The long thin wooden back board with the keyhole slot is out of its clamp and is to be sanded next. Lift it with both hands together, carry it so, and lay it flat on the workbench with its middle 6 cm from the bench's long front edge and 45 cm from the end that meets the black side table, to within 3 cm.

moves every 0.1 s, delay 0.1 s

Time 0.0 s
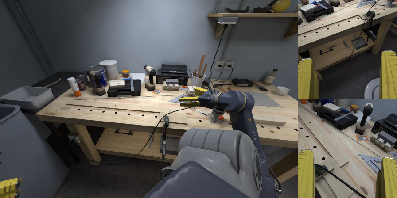C535 R557588385446539575578489562110e610633292 L413574284544550574587498450110e363609188

hold
R497501502499499499500 L502501507499498498500
R493503506498498497500 L504504517498496495500
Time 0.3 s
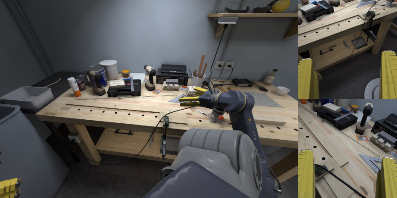C535 R557588385446539575578489562110e610633292 L413574285544550574587498450110e363609188

R487507511497497494500 L506507531497493492500
R483509513495496492500 L508510541495490488500
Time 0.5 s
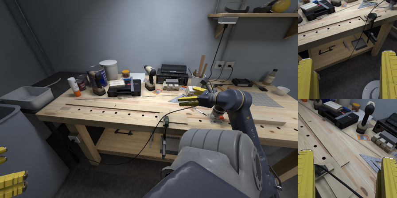C536 R555589387446542573576488564110e611631293 L414575289544550575588493453110e364610191

R480510515494495491500 L510512547495488486500
R480510516494494491500 L510514548495487486500e520519542
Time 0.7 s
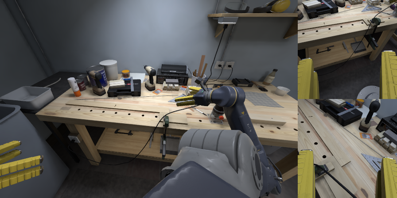C535 R551591390446548569573486566110e614628298 L416578298543549576590483460110e366612199

R480511516495494492500 L510516547495487486500e524520541
R481511516495494492500 L510517547495488486500e526520539
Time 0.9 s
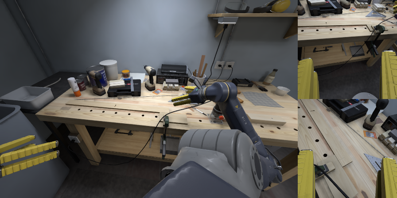C535 R547593393446554565569484570110e617622305 L418581308541548578591473469110e370616207

R480511515495494492500 L510517547495488485500
R480512515494493491476 L509517547495487485460
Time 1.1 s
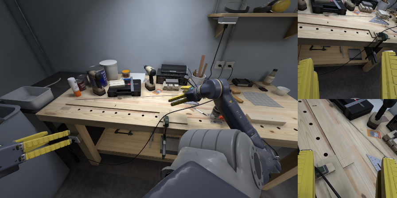C535 R543596397447559561565483574110e618618311 L420584318539547579590462478110e375620215

R481513515494493492500 L509519547495487485460
R481513515494493492500 L509519547496488485460
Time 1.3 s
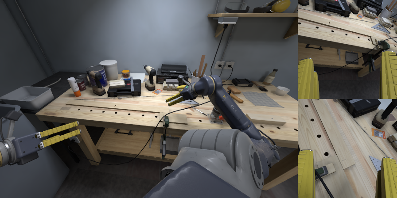C535 R539599400448565555560483578110e620613318 L422588327537546581587452487110e381624223

R481513514495493492500 L509520546496488485500
R481513515495493492500 L509521546496488485500
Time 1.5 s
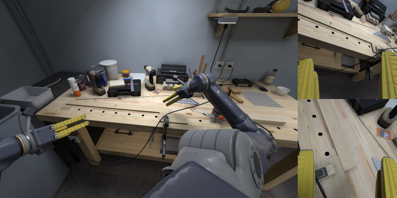C535 R535601403449570550556483581106e620608324 L424592337536544582582442496108e388627229

R482514514494493493500 L509521546497488485460e532512524
R482514514494493493500 L509522545497488484460e530509522
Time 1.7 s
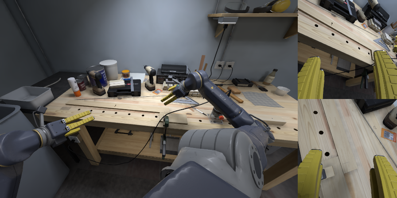C535 R531604406451575544550483585086e619603331 L426596346534543584575434504085e395630235

R482515514494493493500 L509523545497488484460e526506520
R482516514494493493500 L510523545497488484461e528505521
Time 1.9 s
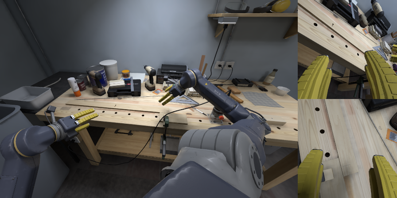C535 R527607409453579538545484588086e618598337 L429600356532542585566426511058e401632239

R483517513494492494500 L509524544497489484500e522501520
R484517513495492494500 L509524544497489484500e518498519
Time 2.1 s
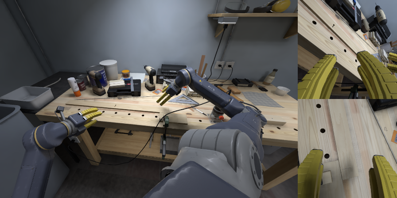C536 R524611412455583532540486591086e616593343 L431605365530540587556419518031e406633244

R484518512494492494500 L508525544497489484500e517496519
R484519512494492494500 L508525543498489484500e516494519
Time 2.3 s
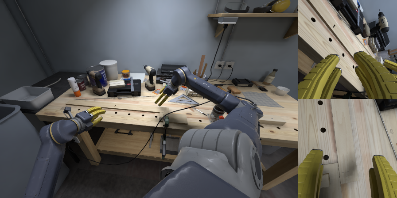C535 R520614415457586526534488593086e614588349 L433610374528539588545414524027e410632248

R486521510494492494500 L508526542498489483500e513492519
R488522509494492494500 L508526542498489483500e511489520
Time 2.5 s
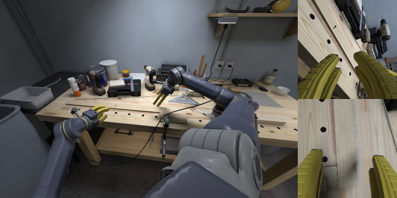C536 R517619417459589520528492596086e611583355 L435615383526538589533410528027e413631252

R491523508494493495500 L508526540498490484500e512488521
R493522506495493496500 L506525537499491485500e513488521
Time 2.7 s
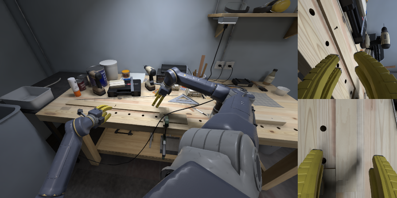C535 R515623419462592513522495597086e607578360 L437621392524536590520407532027e416629256

R496518503496494497500 L505520529499493488500e510489517
R498513501497496497500 L504515520499495491500e506490513
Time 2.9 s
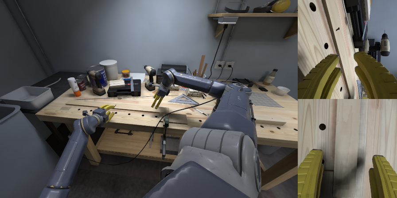C536 R513629420465593507516499599086e604571365 L438626400522534591507406534027e419625262

R500508500498498498500 L501509511499497495500e502493507
L500504505500498498500e500497503
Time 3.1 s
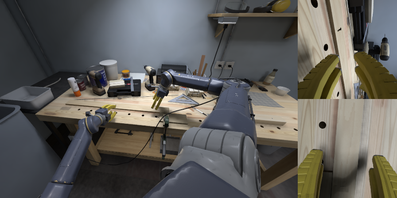C536 R513630420466594505515500599086e603569366 L439628403522534591502406535027e420624263

L500501501
hold
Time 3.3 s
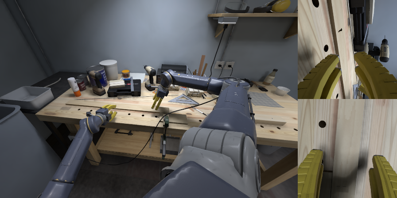C535 R513631420466594505514500599086e602568366 L439629403521534592501406534027e420623264

hold
hold
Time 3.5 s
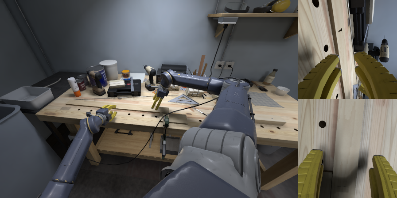C535 R513631420466594505514500599086e602568366 L439629403521534592501406534027e420623264

R500511500e499505500 L501507507e501494506
R501521501e498505500 L503514515e502488512
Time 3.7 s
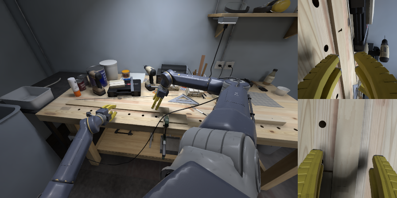C535 R513631420466594505514500599086e602568366 L439629403521534592501406534027e420623264

R501527502 L504516518e505486514
R501525501500500500462 L504514515e505487513
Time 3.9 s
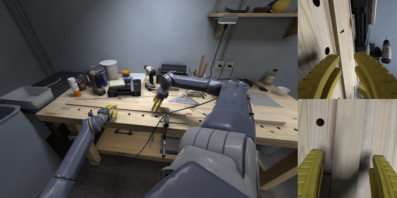C536 R513636420466594505514500599086e602569366 L440632407521534592501406534027e420621266

R500519500 L503511511e503488511
R500513500 L502509509e501490509
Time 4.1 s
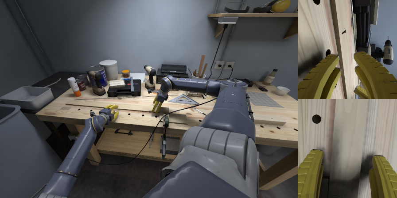C536 R514642420467594505514500599086e601569367 L440636411521534592501406534027e421617270

R500506500
R500503500 L500501502
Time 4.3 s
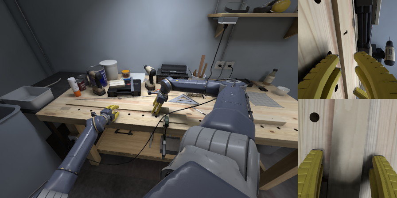C535 R514644420467594505514500599084e601569367 L441637412521534592501406534027e422616271

hold
hold
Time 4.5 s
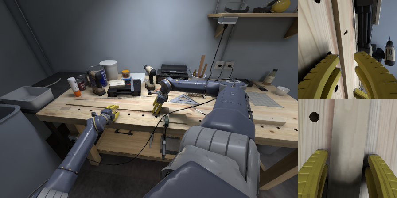C535 R514643421467594505514500599067e601570367 L441637412521534592501406534027e422615272

L500501500
hold
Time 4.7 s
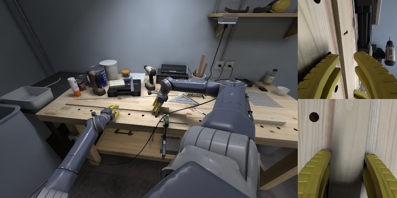C535 R514643421467594505514500599061e601569367 L441637412521534592501406534027e422615272

hold
L500500500
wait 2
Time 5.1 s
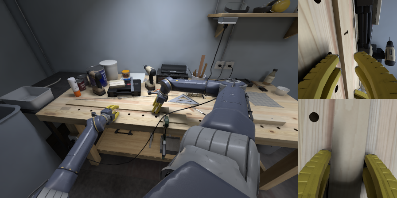C535 R514643421467594505514500599061e601569367 L441637412521534592501406534027e422615272

Le494495501
Le489491501
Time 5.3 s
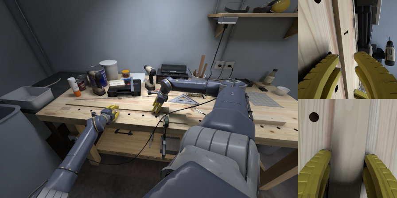C535 R514643421467594505514500599061e601569367 L441637412521534592501406534027e421615272

Le487488502
Le487488502
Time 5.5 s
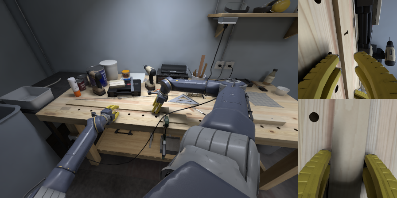C535 R514643421467594505514500599061e601569367 L441637412521534592501406534027e420614272

R500500500 Le489488502
R500493500500500499500 L500502500
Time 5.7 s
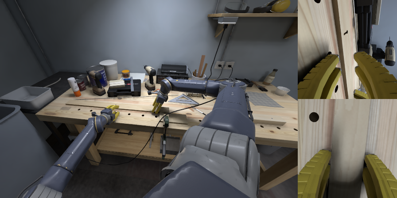C535 R514643421467594505514500599061e601569367 L441637412521534592501406534027e417611272

R499485499500500498500 L500503500
R498477498500500497500
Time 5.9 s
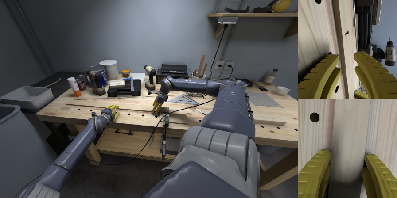C536 R514642420467594505514500599061e601569367 L441637412521534592501406534027e416610272

R497476493499500497500 L500501500
R497478485499501497500 L500501500
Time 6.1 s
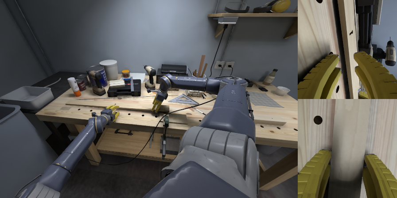C536 R513637420470595505515500599061e601566368 L441638412521534592501406534027e416610273

R496483477500501498500
R496491475500501499500 L500500503
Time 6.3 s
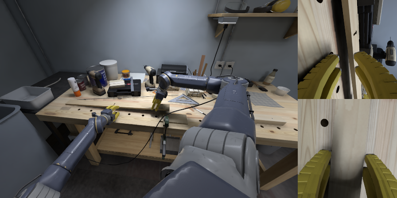C536 R513633416472596505517500599061e601566368 L441638412521534592501406534027e416610273

R496497478 L502500507
R498500487 L504500513
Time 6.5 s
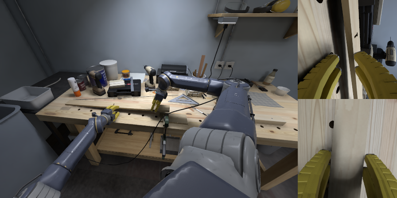C535 R512631411473596506519499598061e603569366 L441638413521534592501406534027e416609273

L504501515e511481517
L502499511e506482513
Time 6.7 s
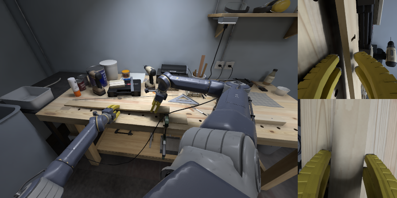C535 R511631409473596505518500598061e603570365 L442638415521534592501406534027e418607275

Le499488506
L499500500500500500473e495492503
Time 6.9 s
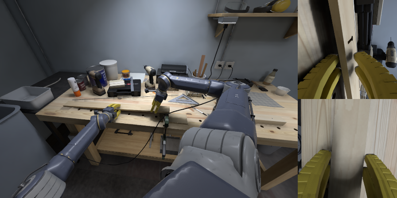C536 R511632409472596505517500598061e603570365 L442638417521534592501406534027e420603278

L500501502e499492504
L501500504
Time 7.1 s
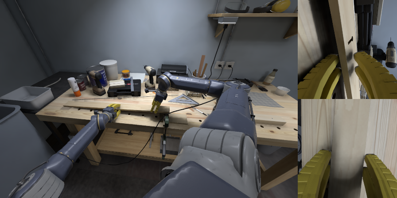C536 R511631409472596505517500598061e603570365 L442638417521534592501406534027e419601279

L501499504
hold
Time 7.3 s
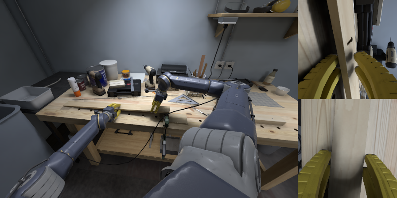C535 R511631409472596505517500598061e603570365 L442638418521534592501406534024e419600280

L500500501
hold
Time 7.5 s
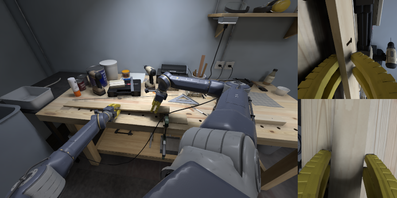C536 R511631409472596505517500598061e603570365 L442638419521534592501406534013e420599281

hold
hold
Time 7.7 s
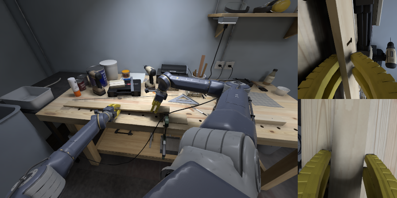C536 R511632409472596505517500598061e603570365 L442638419521533592501406534012e420599281

R498493500 L500494500
R495487501501500500500 L497487501
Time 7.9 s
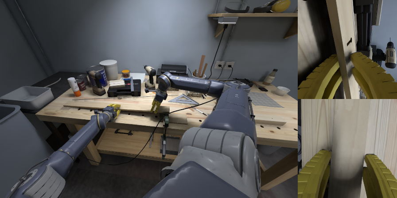C535 R511631409472596504518501598061e603570365 L442638419521533592501406534012e420599281

R486477503 L488477503
R477472505 L478471505499500501500
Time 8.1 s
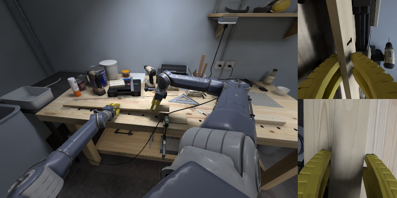C535 R510628409472596504518501598061e603569366 L441635419521533592501406534012e419599280

R468473507 L469472506
R463478507e463425524 L464477506
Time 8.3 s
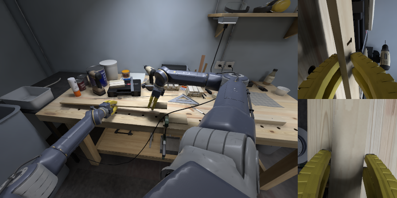C536 R505622410472596504518501598061e600562369 L436629420521533592501406534012e416595281

R459484504e456434522 L460484502
R456491498 L457491496499499501500
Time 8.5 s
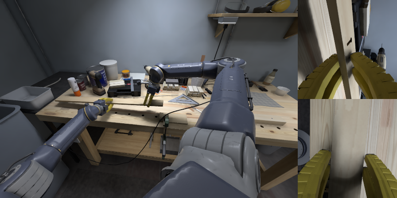C535 R497618412472596504517501598061e593546374 L428624421521533592501406534012e414591281

R458496489501499500500 L459496487
R464501482501498500500 L465501479499498500500e468507478
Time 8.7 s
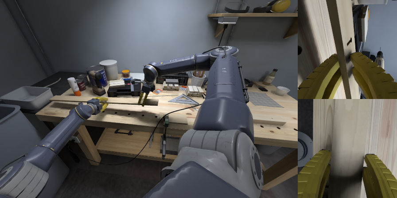C536 R488617411472596504517501599061e583536378 L419623419520533592501406534012e411591280

R475508476 L476508472499498500500
R485514474501497500500 L486515469499498500500
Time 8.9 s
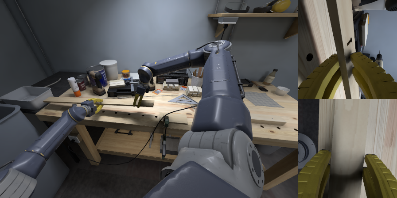C536 R481617407472596504516501599061e576531380 L412623414519534592500406534012e404592276

R492522477 L493522472499498500500
R496527482501498500500 L497527478
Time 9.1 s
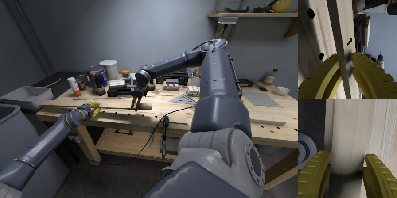C535 R478621401472596503515501599061e573529382 L409627408518533593500406534012e397595269

R498525489 L499526487
R499519496 L501521495499500500500
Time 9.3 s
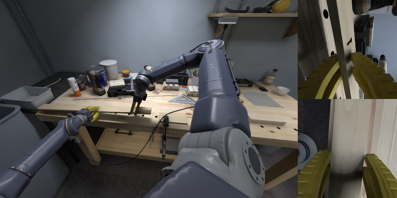C536 R478627398472596503514501599061e571530383 L408633404517533593500406534012e394599265

R500512499 L501513499
R500508500 L501509500
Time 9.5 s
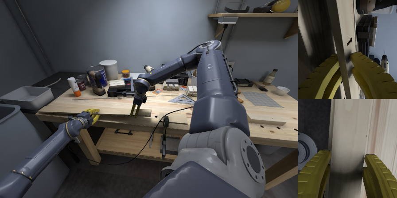C536 R478630397472596503514501599061e569531383 L408636403517533593499406534012e394601264

L501505500
hold
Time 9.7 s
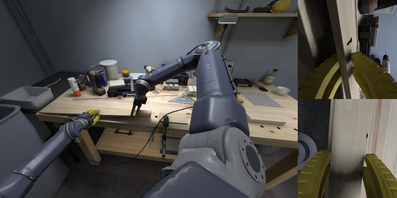C535 R478631397472596503514501599061e568532384 L408638403517533593499406534012e395602264

hold
L500499500500500500500
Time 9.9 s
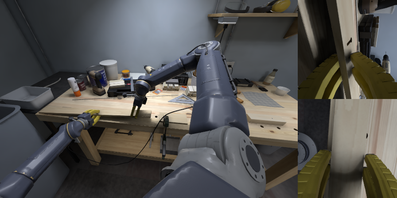C536 R478632397472596503514501599061e568532384 L408638403517533593499406534012e395602264

hold
hold
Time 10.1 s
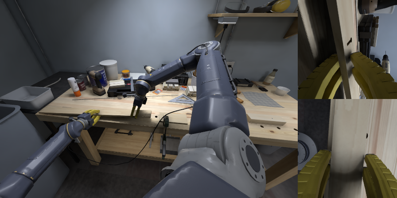C536 R478632397472596503514501599061e568532384 L408638403517533593499406533012e395602263

hold
L500499500500500500500
hold
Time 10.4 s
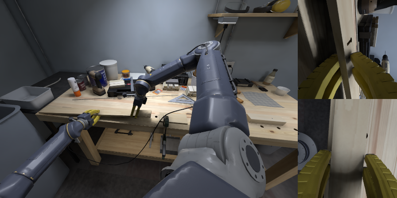C536 R478631397472596503514501599061e568532384 L408638403517532593499406533012e395603263

hold
hold
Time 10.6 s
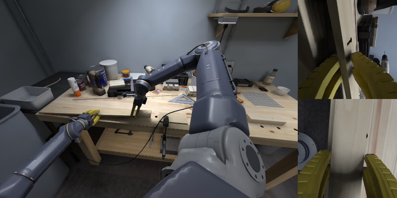C536 R478631397472596503513501599061e568532384 L408637403517532593499405532012e395603263

hold
L500500500499500500517
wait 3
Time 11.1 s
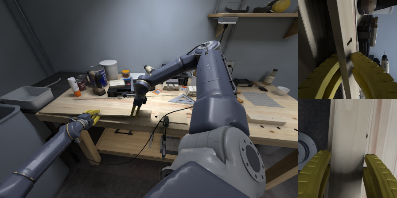C536 R478631397472596503513501599061e568532384 L408638403517532593499405532012e395603263

hold
hold
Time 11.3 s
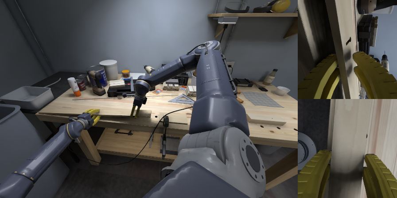C535 R478631397472596504513500599061e568532384 L408637403517532593499406533027e395603263

L500501497
L499502493499500501500
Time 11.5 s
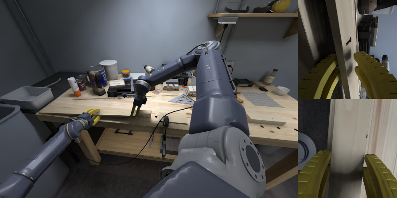C536 R478631397472596504513500599061e568532384 L408637403517532593499406533027e395603263

R500500500 L498502486498500501500
R500501500 L497500479
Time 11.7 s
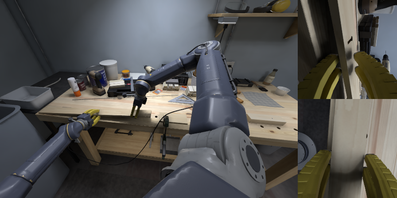C535 R478631397472596504513500599061e568532384 L408638401516533593500406534027e394603262

R500506500500501501500 L495496470498501500500e477508471
R501516500500501502500 L493492463495503500500
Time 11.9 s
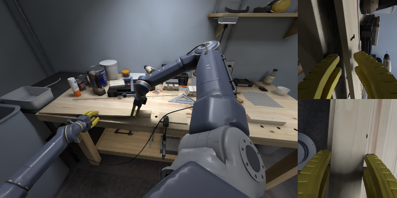C536 R478632397472596504513500599061e568532384 L407638397516535592500406535027e392606258

R502523500500501503500 L493486460493505501500
R502523500500501503500e496506502 L494479461492506501500
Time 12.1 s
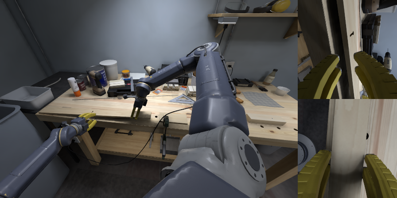C535 R478636397470595504513500599061e568534384 L406636389518538591501408539027e386606251

R501518500500500503525e493499502 L496477467492505501500
R500512500501500502500e492496502 L497481476494504501500
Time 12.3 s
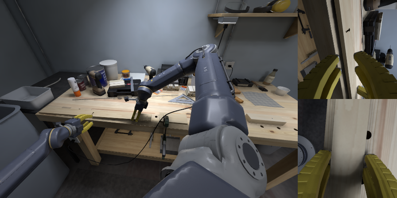C535 R478641397467594504513500599061e568535385 L404631381521543588504410543027e378603245

R501507500e495497501 L499488486496503500500
Re498498500 L500494494498502500500
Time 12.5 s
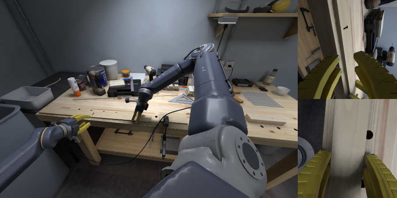C536 R478643397466594505513500599066e566535385 L404627377522546586505412546027e374598242

hold
hold
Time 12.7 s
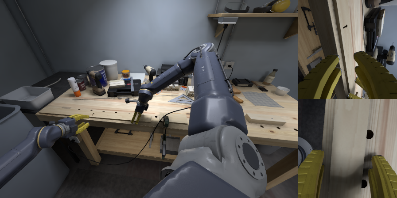C535 R478643397466594505513500599086e566534385 L404627376523547585506412548027e372596241

R500500500
hold
hold
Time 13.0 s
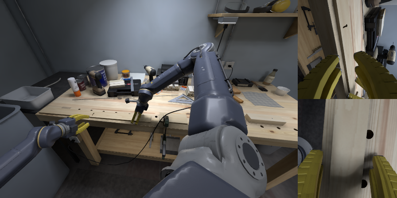C535 R478643397466594505513500599086e565534385 L404627376523548585506412548027e372596241

R500492500
R500483499
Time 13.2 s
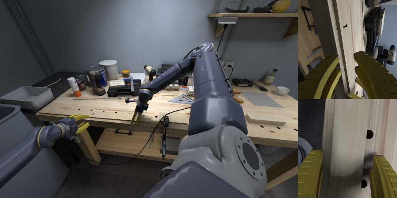C535 R478643397466594505513500599086e565534385 L404627376523548585506412548027e372596241

R501469496
R504460492
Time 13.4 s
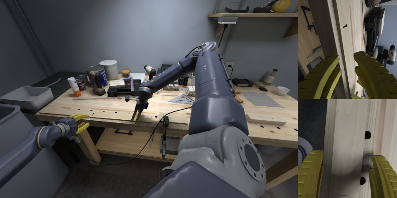C535 R478639397466594505514500599086e567533384 L404627376523547585506412548027e372596241

R507454485
R511456478
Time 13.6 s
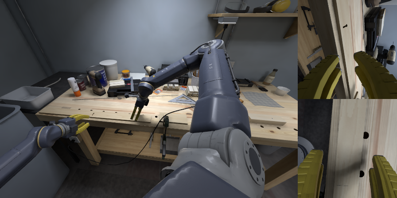C535 R479629395466594505514500599086e571531382 L404627376523547585506412548027e372596241

R512467475499500500500
R511479476
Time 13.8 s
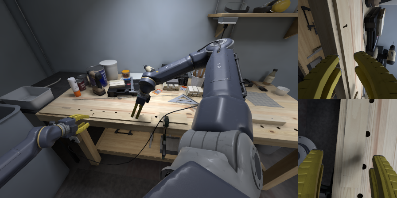C535 R482620390466594505513499599086e578529379 L404627376523547585506412548027e372596241

R507490485
hold
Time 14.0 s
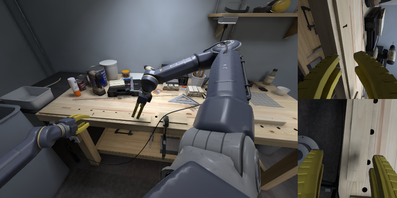C536 R484617386466594505514500599086e583530377 L404627376523547585506412548027e372596241

hold
hold
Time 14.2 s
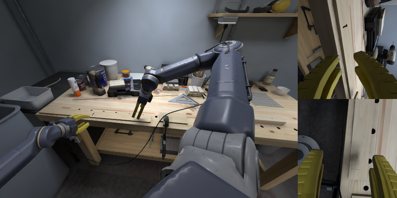C535 R484617385466594505514500599086e585530376 L404627376523547585506412548027e372596241

hold
hold
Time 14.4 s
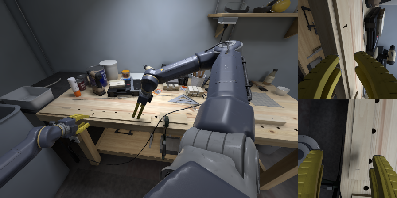C535 R484617385466594504514500599086e584530376 L404627376523547585506412548027e372596241

hold
hold
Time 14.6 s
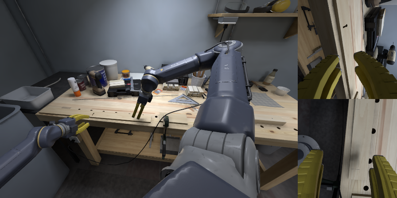C535 R484617385466594504514500599086e584530376 L404627376523548585506412548027e372596241

hold
hold
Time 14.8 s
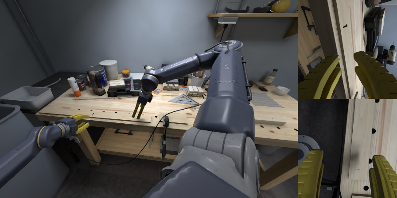C535 R484617385466594504514500599086e584530376 L404627376523548585506412548027e372596241

hold
hold
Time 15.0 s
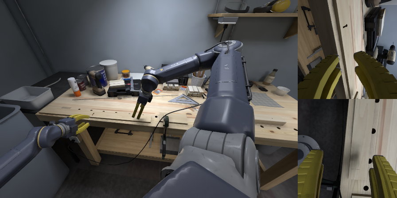C535 R484617385466594504514500599086e584530376 L404627376523548585506412548027e372596241

done
